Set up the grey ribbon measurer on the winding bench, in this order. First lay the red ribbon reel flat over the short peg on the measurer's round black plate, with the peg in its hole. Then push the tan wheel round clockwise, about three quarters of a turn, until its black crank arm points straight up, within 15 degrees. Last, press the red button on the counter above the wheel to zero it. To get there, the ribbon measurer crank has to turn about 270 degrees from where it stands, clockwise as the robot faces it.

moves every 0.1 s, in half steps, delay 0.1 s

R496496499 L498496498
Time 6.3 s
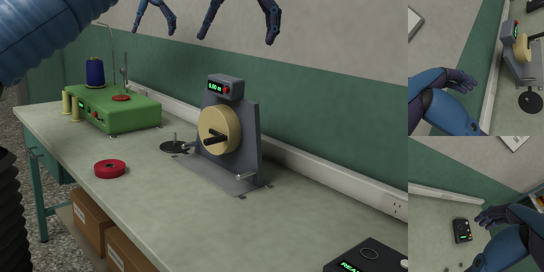C520 R513519440500600500599500487116t515473639i523611642m506611642r489611637e415527365 L450533600500600500401500513116t515527639i523389642m506389642r489389637e339538665

R487504506500498500500t500503501i500496500m500496500r500496500
R474518518500492500500t500505502i500497501m500499500r500495500
R457532535502486498500t500517505i499490502m500495500
R441544550502482498500t500501500i500498500m500498500r500499500
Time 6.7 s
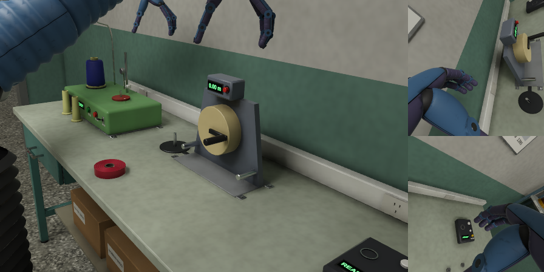C520 R510522443500600500600500491116t515477640i523608643m506609642r489607637e415529363 L451533600500600500401500513116t515527639i523389642m506389642r489389637e339538665

R432550557502478498500t500498499m500497500
R430554559502476500500
R428556560502476500500
R429558562502478500500
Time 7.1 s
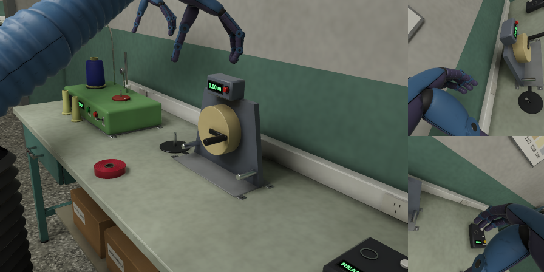C520 R496534456502600501600498507113t515478640i523606642m506606642r489607637e415536358 L450533600500600500401500513116t515527639i523389642m506389642r489389637e339539665

R429554562502478498500
R430554559502478500500
R430554559502476500500
R430556559502476500500
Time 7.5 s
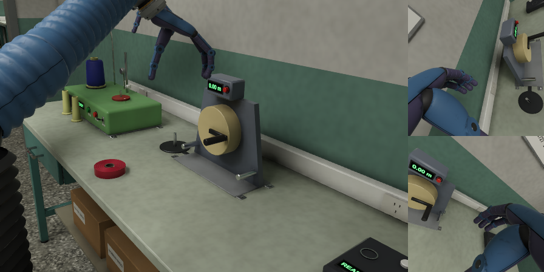C520 R481547470503600502597496523114t515477640i523606642m506606642r489607637e416543356 L450533601500600500401500513116t515527639i523389642m506389642r489389637e339538665

R430556559502478498500
R430558559502478500500e517544516
R430560559502478500500e519550521
R432562557502478500500e518544522
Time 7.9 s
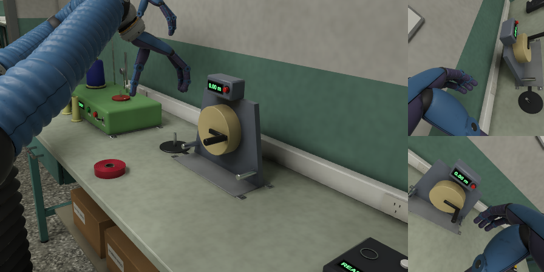C520 R467560483504600503592495539114t515477640i523606642m506606642r489607637e418551358 L450532600500600500401500513116t515527639i523389642m506389642r489389637e339538665

R434566557502476498500e515542520
R438564554502476498500e516544524
R437568552502478500500
R437572552502478500500
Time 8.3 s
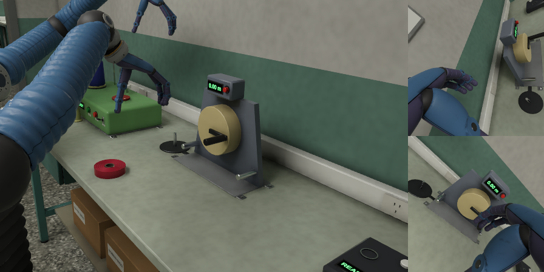C520 R453574496505600505584493554114t515477640i523606642m506606642r489607637e421560361 L450532600500600500401500513116t515527639i523389642m506389642r489389637e339538665

R441574552502476498500
R443576549502476498500
R443578547502478500500
R444578545502478500500
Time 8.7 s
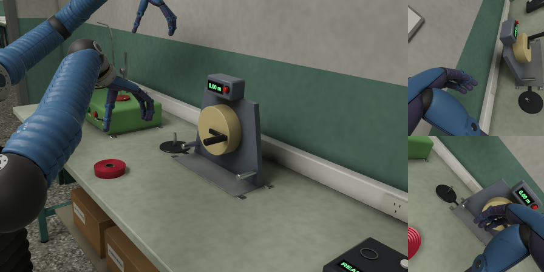C520 R441591507506600506573492568114t515477640i523606642m506606642r489607637e424570367 L451533600500600500401500513116t515527639i523389642m506389642r489389637e339538665

R446580545502478498500
R448584542502478498500
R452582540502478498500
R455578537502478500500
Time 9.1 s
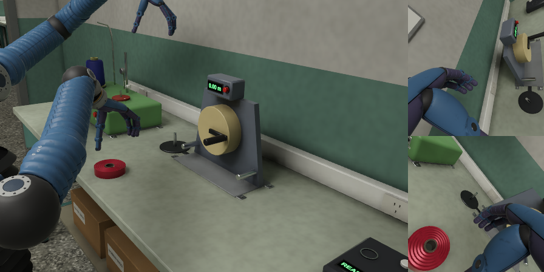C520 R430609517506600508561490579114t515477640i523606642m506606642r489607637e426582372 L450533601500600500401500513116t515527639i523389642m506389642r489389637e339538665

R464566530502484500500
R475548520
R485524510
R492508503
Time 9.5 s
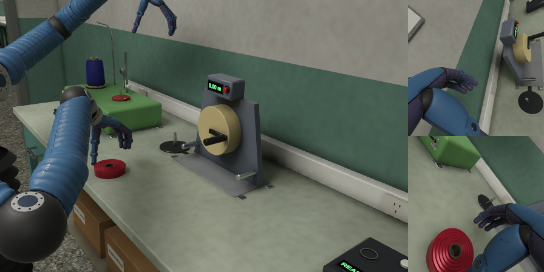C520 R424622523505599509553489584114t515477640i523606642m506606642r489607637e426592377 L451533600500600500401500513116t515527639i523389642m506389642r489389637e339538665

hold
hold
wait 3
R495494497
hold
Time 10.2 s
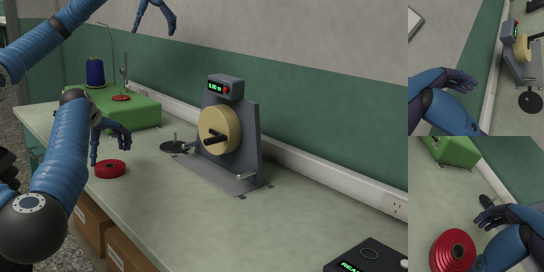C520 R423623523505599509553489584114t515477640i523606642m506606642r489607637e426593377 L450533600500600500401500513116t515527639i523389642m506389642r489389637e339538665

R498494498
hold
hold
R500512498e499518504
R502526498e496528503
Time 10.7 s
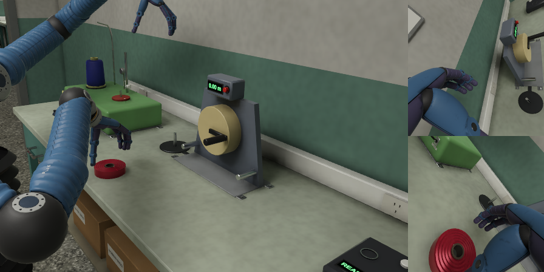C520 R423623523505599509553489584114t515477640i523606642m506606642r489607637e426592377 L451533600500600500401500513116t515527639i523389642m506389642r489389637e339538665

R502538498e494532503
R500540498500500498500t500505501i500499500m500498500r500498500e494528503
R498536498t500508501i500496500m500495500r500495500e494526503
R498524498t500510503i500492500m500492500r500492500
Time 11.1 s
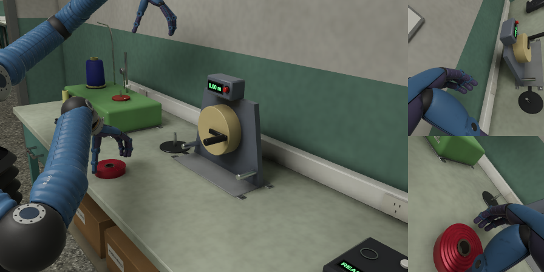C520 R424630523505599509553490584112t515478640i523606642m506605642r489607637e425598377 L451533600500600500401500513116t515527639i523389642m506389642r489389637e339538665

R498510498t500509502i500490500m500490500r500490500
Ri500489500m500489500r500489500
Ri500498500m500499500r500495500
Rt500517504i500495501m500498500r500498500
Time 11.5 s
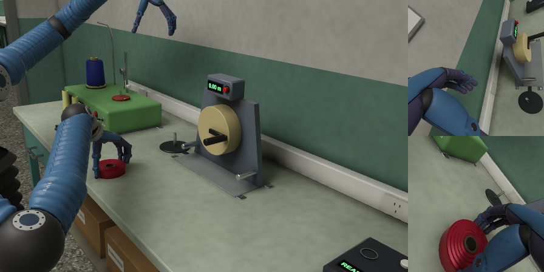C520 R424634523506599509553489584095t515487642i523596642m506596642r490595637e425600377 L450533600500600500401500513116t515527639i523389642m506389642r489389637e339538665

Rt501534504i499487500m500494499
Rt501545502i499478499m500488499
Rt502542501i498476499m500486499r500494500
hold
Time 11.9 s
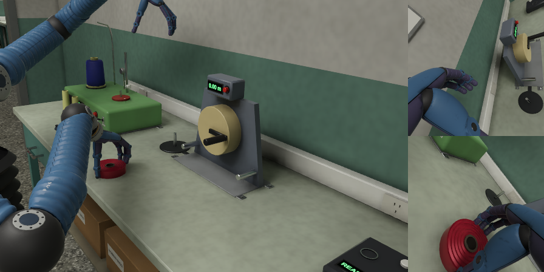C520 R423634523506599509553490584092t514491644i524597643m506598642r490594637e425600377 L450533600500600500401500513116t515527639i523389642m506389642r489389637e339538665

Rr500493500
hold
R500494498
R505478503
R510458513
R520438527500502500500
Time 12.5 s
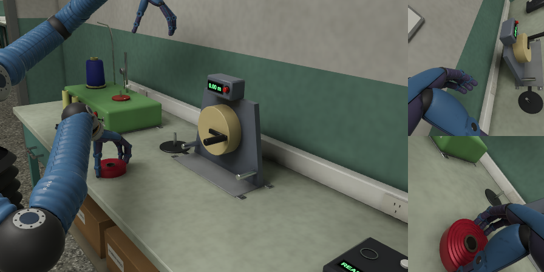C520 R424633523506599509553490584092t514491644i523598643m506598642r489593638e425599377 L451533600500600500401500513116t515527639i523389642m506389642r489389637e339538665

R530428540
R544436552500504500500t503540501m500485499
R554452562
R562470571502504498500
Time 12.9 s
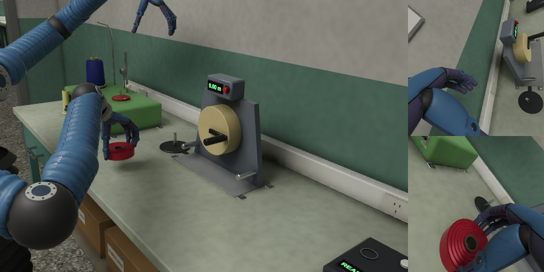C520 R431620532505600508555490583092t514491644i523598643m505598642r489593638e429590386 L450533601500600500401500513116t515527639i523389642m506389642r489389637e339538665

R564480573502504498500e514494579
R564488575e513500581
R564490575502504500500e511496581
R564492575e509486582
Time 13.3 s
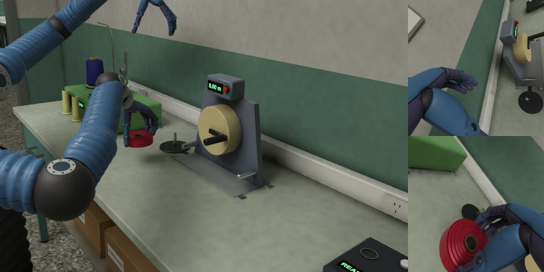C520 R445616548506600508557490582092t515491644i523598643m505598642r489593638e433587402 L451533600500600500401500513116t515527639i523389642m506389642r489389637e339538665

R562490575502504498500e508446580
R562494575502504498500e508412576
R564496573502504498500e502434581 L495496497
R563500567502504498500e497466583
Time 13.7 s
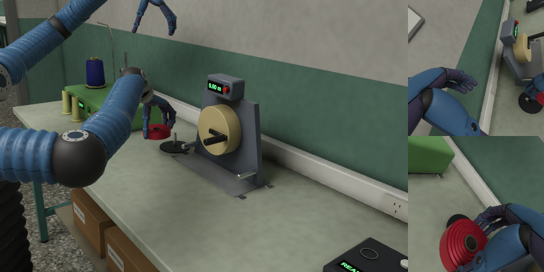C520 R459615564505600508559490580092t515491644i523598643m505598642r489593638e435575417 L450533601500600500401500513116t515527639i523389642m506389642r489389637e339538665

R556500562e494464578
R542500546502502498500e494472564
R527500530
R512498512
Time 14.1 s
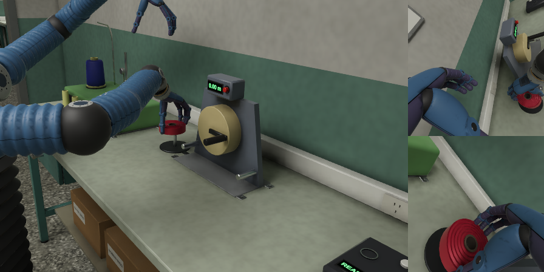C520 R471616578506600508560490579092t515491644i523598643m505598642r489593638e434567432 L450533600500600500401500513116t515527639i523389642m506389642r489389637e339537665

R502496502
hold
Rt502539501i498475499m501486499r501495500
R496500499
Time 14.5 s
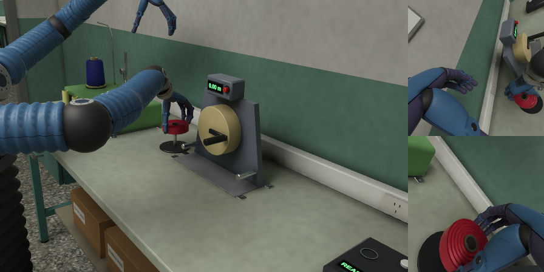C520 R473616580507599508561489579092t515491644i523598643m505598642r489593638e433567434 L450533600500600500401500513116t515527639i523389642m506389642r489389637e338537665

R496520499
R496540499
R496554499
R496558499
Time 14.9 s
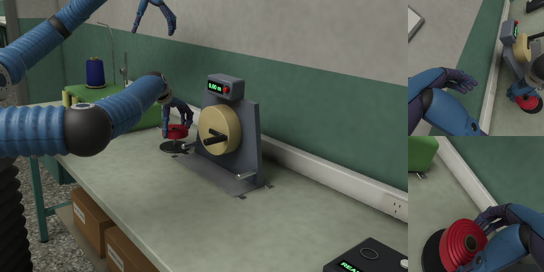C520 R473622580507599509561489579092t515491644i523597643m506598642r490593638e434569434 L450533600500600500401500513116t515527639i523389642m506389642r489389637e338537665

R498548498
R498532498t501529502i498481499m501489499r500496500
R497514496t500510501i499494500m500496500r500499500
R497504496t500499500i500501500m500501500r500501500
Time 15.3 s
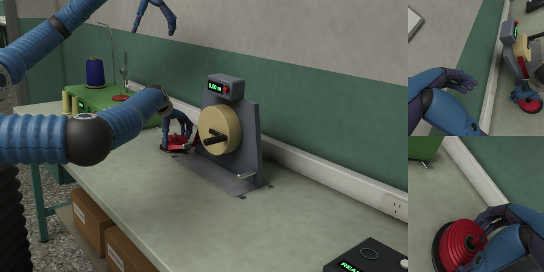C520 R473632580507599508561489579092t515491644i523597642m506598642r489593638e433575434 L450533600500600500401500513116t515527639i523389642m506389642r489389637e339537665

hold
Ri500501500m500501500r500501500
Rt500501500i500501500m500501500r500501500
Rt500499500i500503500m500503500r500503500
Rt500497499i500504500m500505500r500504500
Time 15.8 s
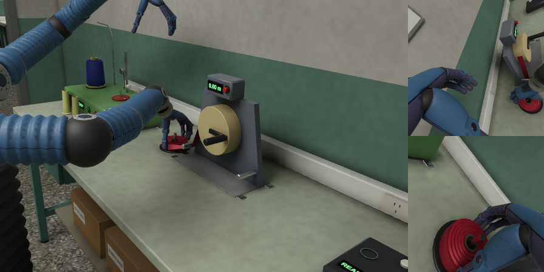C520 R473633580507599508561489579097t515488644i523600642m505600642r489595638e433576434 L450533600500600500401500513116t515527639i523389642m506389642r489389637e339537665

Rm500503500
Rt501497499i500501500
R498482498
R498462498t501499500
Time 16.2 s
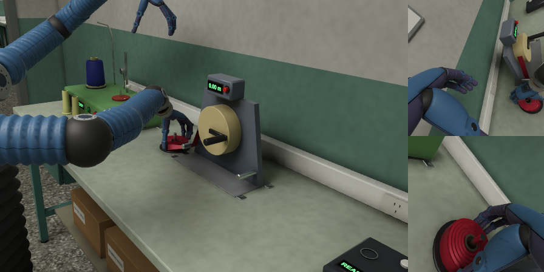C520 R473633580507599508561489579103t515485643i523603642m506604642r489598638e433576434 L450533600500600500401500513116t515527639i523389642m506389642r489389637e339537665

R495438495t500498500i500502500m500502500r500502500
R490422489t500496499r500506500
R479422479t500495499r500508500
R468434466t500496499i500501500
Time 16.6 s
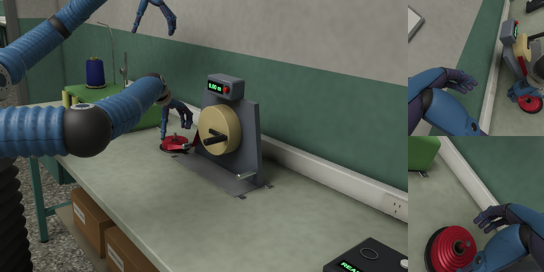C520 R471620578507599509561489579108t515482642i523605642m506605642r489602638e434569433 L450533600500600500401500513116t515527639i523389642m506389642r489389637e339537665

R468454464t500497499
R473468472t500498499
R485484482
R493492493t500499500
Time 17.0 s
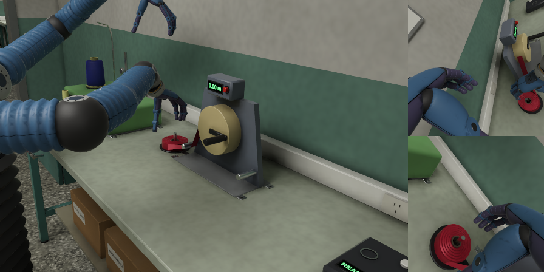C520 R466611572507599509561489579112t515478641i523606642m506606642r489606638e434563425 L450533600500600500401500513116t515527639i523389642m506389642r489389637e338537665

hold
hold
hold
Rt511506502i500506499m500502500
Rt542531502i501515496m500514500r500507500
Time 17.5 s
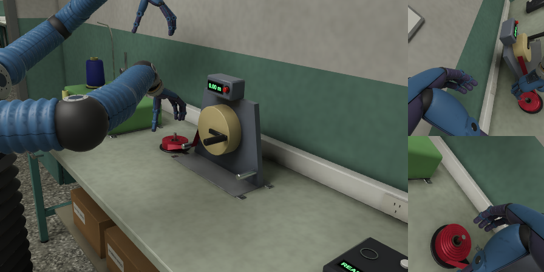C520 R465611572507599508561489579113t515478640i523606642m506606642r489606638e434562425 L450533600500600500401500513116t515527639i523389642m506389642r489389637e339537665

Rt568569487i502537484m500540494r498524496
Rt560600462i503541477m499552485r495543485
Rt513608445m499547478r494539483
Rt479579455r495530480
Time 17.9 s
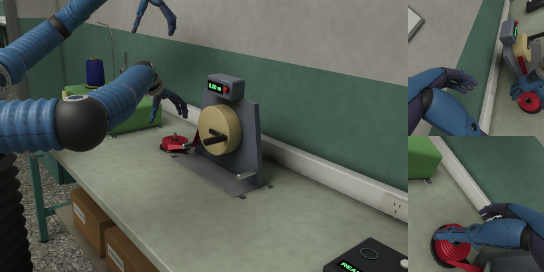C520 R466611572507599508561489579087t585541629i525640629m505644637r487631633e434562425 L450533600500600500401500513116t515527639i523389642m506389642r489389637e339537665

Rt477537478i501509492m499511490r497515487
Rt485511496i501504497m499499501r499507493
Rt492496509i502493507m500455526r500484513
Rt488487516i502474521m501386514r505416527
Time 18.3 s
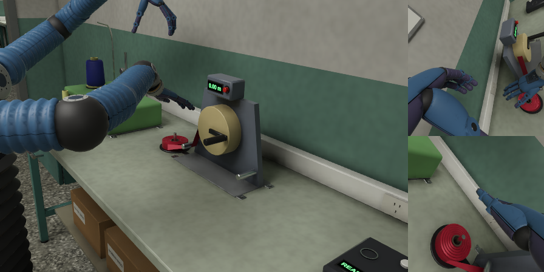C520 R465611572507599508561489579032t568617585i527657615m504670620r482662613e434562425 L450533600500600500401500513116t515527639i523389642m506389642r489389637e339537665

Rt479479518i502468523m501368458r508372486
Rt474478513i502477515m501411422r508392433
Rt480486506i501487506r504449426
Ri500492503
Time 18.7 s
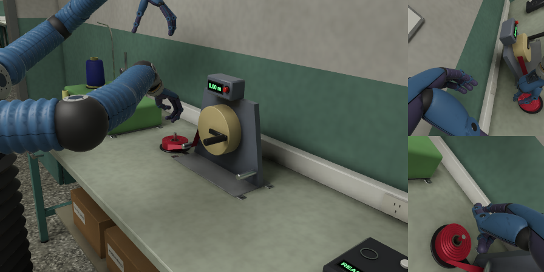C520 R465611572507599508561489579000t546598605i530626639m505530594r490533605e434562425 L450533600500600500401500513116t515527639i523389642m506389642r489389637e339537665

Rt497497502m500501493
Rt499498501r500502495
R501494482502500498500e502514490
R503492457503498495500r500501497
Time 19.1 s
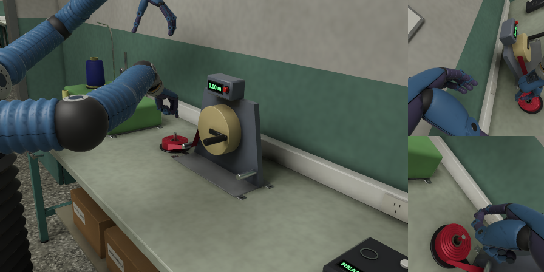C520 R466611572507599508561489579000t535590607i530619641m505530567r491527564e434562425 L450533600500600500401500513116t515527639i523389642m506389642r489389637e339537665

R511494425507498491500
R516490404512496484500
R518494392513494480500
R519494390515494477500
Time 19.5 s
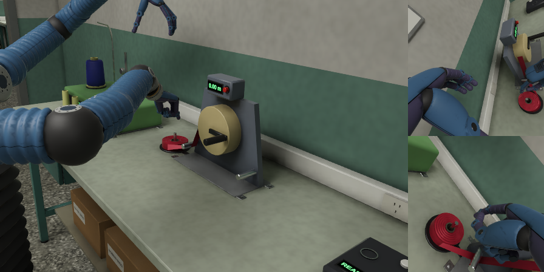C520 R468610558514598514558481579000t535590607i530618642m505530567r491529561e434565408 L451532600500600500401500513116t515527639i523389642m506389642r489389637e339537665

R523494389515494479500
R528492390515494479500
R532490392515494479500
R534488394515494479500
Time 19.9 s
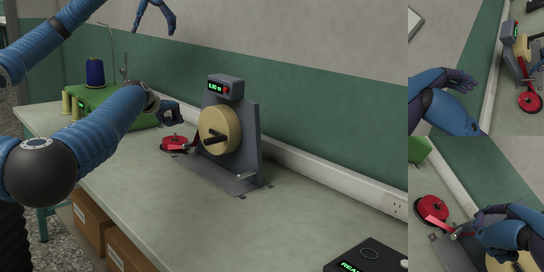C520 R475609535529592525550463578000t535590607i530618642m505530567r491528561e430571381 L450533600500600500401500513116t515527639i523389642m506389642r489389637e339538665

R536486393515494477500
R538486395515494477500
R543486396515496479500
R545484398515494479500
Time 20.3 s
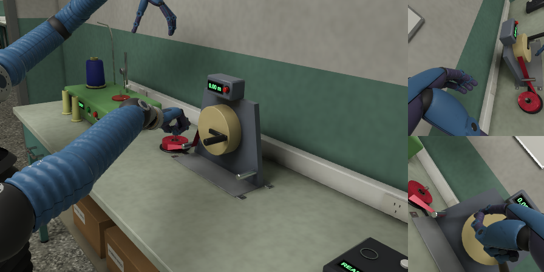C520 R483606513542583537539447575000t535590607i530618642m505530567r491528561e420580357 L450533600500600500401500513116t515527639i523389642m506389642r489389637e339538665

R548490406513494480500
R554496417511496482500
R552506441508498489500
R541512467
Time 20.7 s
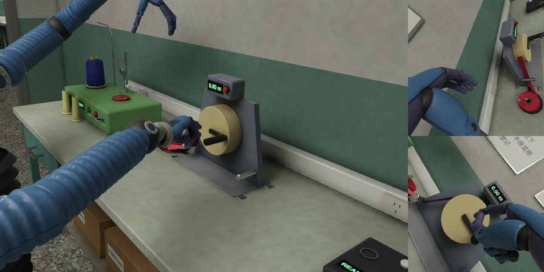C520 R495604494552572546528435571000t535590607i530618642m505530567r491528561e410585342 L450533600500600500401500513116t515527639i523389642m506389642r489389637e339539665

R524508486
R509502495
hold
hold
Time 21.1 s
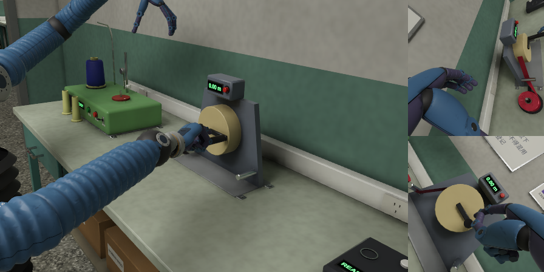C520 R501606489553571547526434570000t535590607i530618642m505530567r491528561e409584340 L451533600500600500401500513116t515527639i523389642m506389642r489389637e339539665

R496496499
hold
hold
R496496501
hold
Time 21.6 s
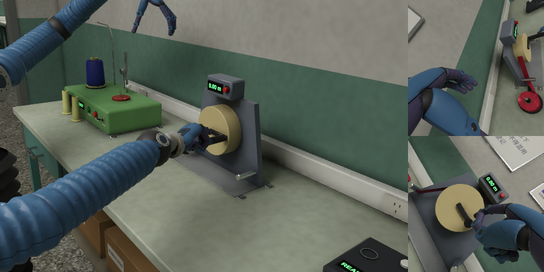C520 R501606489553571547526434570000t535590607i530618642m505530567r491528561e409584340 L450533600500600500401500513116t515527639i523389642m506389642r489389637e339539665

hold
hold
R501514492
R504532487502500498500
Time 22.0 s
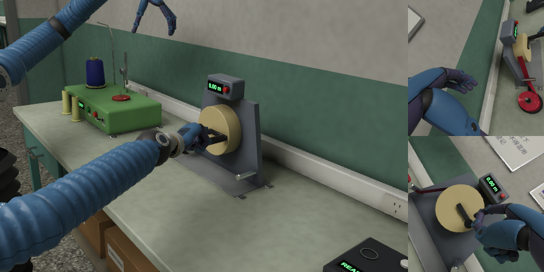C520 R501607490553571547526434570000t535590607i530618642m505530567r491528561e409584340 L450533600500600500401500513116t515527639i523389642m506389642r489389637e339539665

R504550489
R499560496
R491564509i499497502
R481562521i499496502
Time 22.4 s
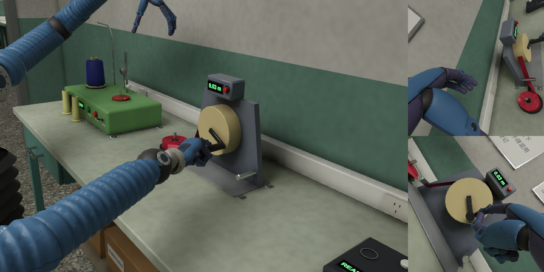C520 R502618488553570548526433569000t535590607i530621641m505530567r491528561e407593340 L450533600500600500401500513116t515527639i523389642m506389642r489389637e339539665

R471554533
R464540544
R457526551i501498501
R456510553i502499500
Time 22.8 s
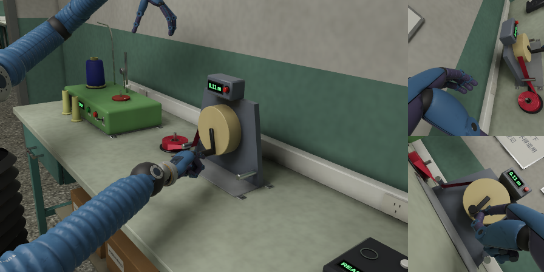C520 R496629496553570548526433569000t535590607i528617643m505530567r491528561e406609345 L450533600500600500401500513116t515527639i523389642m506389642r489389637e339539665

R454492556i502500500
R456478553i502501499
R461462547i502502499
R466450540i503502499
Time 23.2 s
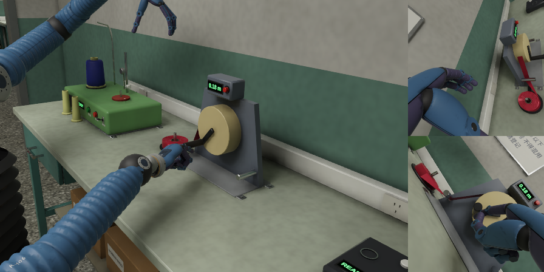C520 R487628508553570548526433569000t535590607i528616643m505530567r491528561e407619352 L450533600500600500401500513116t515527639i523389642m506389642r489389637e339539665

R474436530i503503499
R483428519
R493422505i502504498
R501424492500498500500i501504498
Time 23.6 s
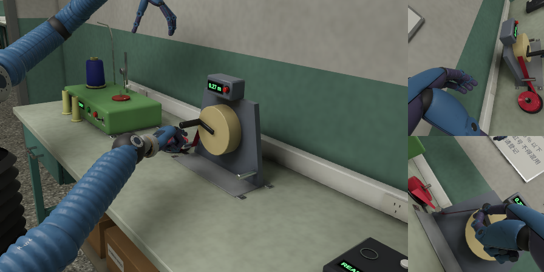C520 R482615514553570548526433569000t535590607i531616643m505530567r491528561e411615356 L450533600500600500401500513116t515527639i523389642m506389642r489389637e339539665

R513430480i500504498
R520442471i499503499
R523456466i498502500
R521468468
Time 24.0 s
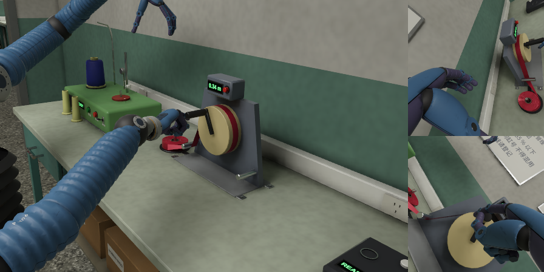C520 R485602510553570548525433570000t535590607i532620641m505530567r491528561e414602353 L450533600500600500401500513116t515527639i523389642m506389642r489389637e339538665

R518478473i497500500
R513486478
R508492487i497498500
Ri498498501
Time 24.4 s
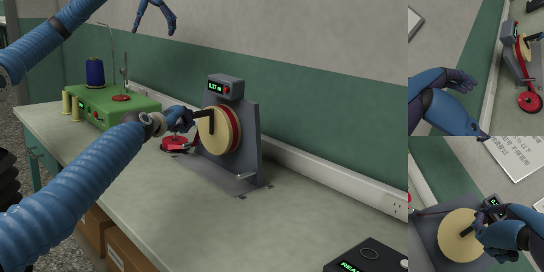C520 R489598505553570548525433570000t535590607i530621641m505530567r491528561e413595349 L450533600500600500401500513116t515527639i523389642m506389642r489389637e339538665

R498496498
Ri499498501
R498494498i499497501
R496476501
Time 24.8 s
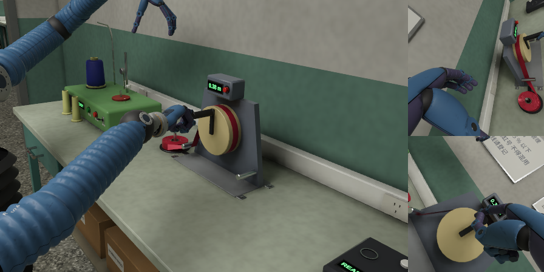C520 R489598504553570548525433570000t535590607i529620641m505530567r491528561e413594349 L450533600500600500401500513116t515527639i523389642m506389642r489389637e339538665

R498452498
R514430488i501499501
R536422474i501500500
R557426465i501501500e503394495
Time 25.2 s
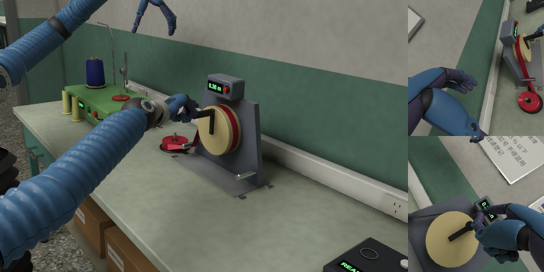C520 R492588503553570548525433570000t535590607i529617642m505530567r491528561e414587348 L450533600500600500401500513116t515527639i523389642m506389642r489389637e339539665

R569440463e502390502
R569458485e509398519
R558480509e518424536
R540490520
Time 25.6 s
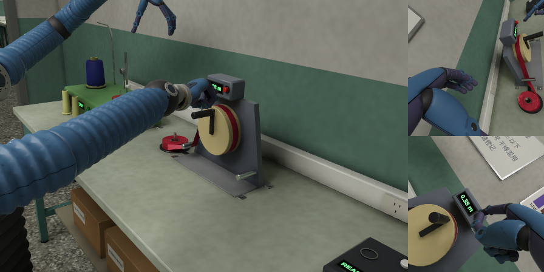C520 R506578499553570548525433570000t535590607i529619642m505530567r491528561e414564348 L450533600500600500401500513116t515527639i523389642m506389642r489389637e339538665

R524494514
hold
hold
R500498500498502500500
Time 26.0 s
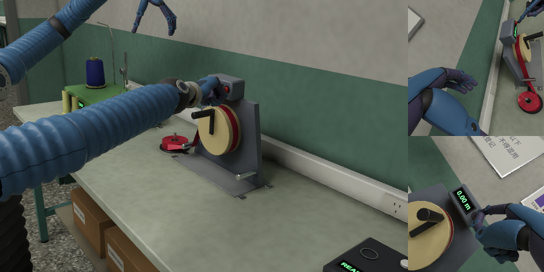C520 R511577501553570548525433570000t535590607i531617643m505530567r491528561e416558352 L450533600500600500401500513116t515527639i523389642m506389642r489389637e339538665

Ri498502499
R496498499
R480498487i498503498
R461496470i498503499
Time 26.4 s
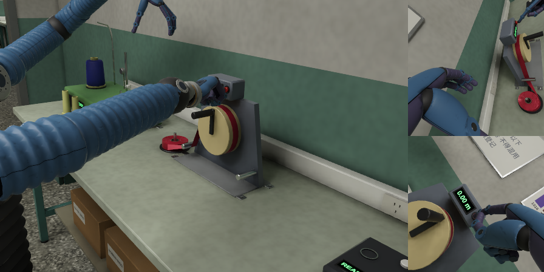C520 R510577501553570548525433570000t535590607i530617642m505530567r491528561e417558353 L450533601500600500401500513116t515527639i523389642m506389642r489389637e339539665

R438490451
R422480439i500500501
R418474438i501499501
R425472445
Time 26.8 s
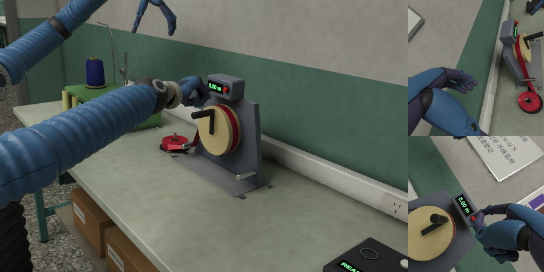C520 R497575491554570547526433570000t535590607i529620642m505530567r491528561e410562341 L450532600500600500401500513116t515527639i523389642m506389642r489389637e339538665

R443478458i501499500
R461484472
R479490485
L498496498
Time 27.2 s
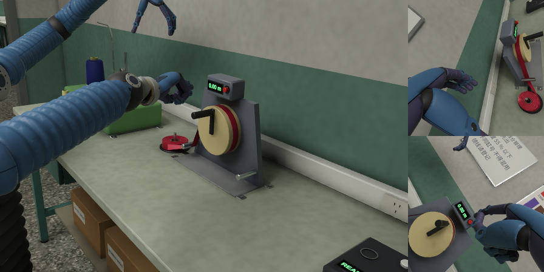C520 R487571483553570547526433570000t535590607i530618642m505530567r491528561e401560331 L450533600500600500401500513116t515527639i523389642m506389642r489389637e339539665

hold
hold
hold
hold
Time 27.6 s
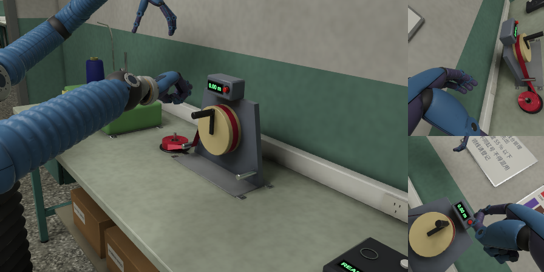C520 R486571483553570547526433570000t535590607i530618642m505530567r491528561e400560330 L451533600500600500401500513116t515527639i523389642m506389642r489389637e339538665

hold
R496496499 L498496498
hold
hold
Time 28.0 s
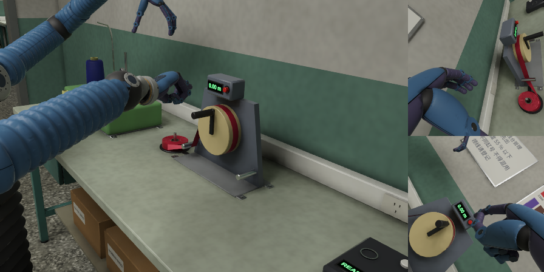C520 R486571483553570547526433570000t535590607i530618642m505530567r491528561e400560330 L451533600500600500401500513116t515527639i523389642m506389642r489389637e339538665

hold
hold
hold
hold
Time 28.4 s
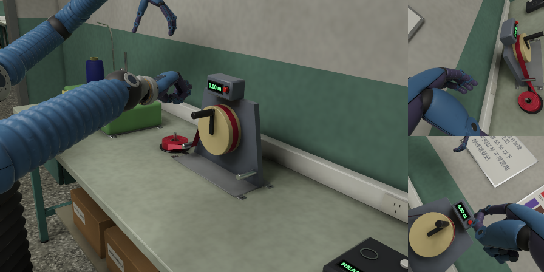C520 R486571483553570547526433570000t535590607i530618642m505530567r491528561e400560330 L451533600500600500401500513116t515527639i523389642m506389642r489389637e339538665

done
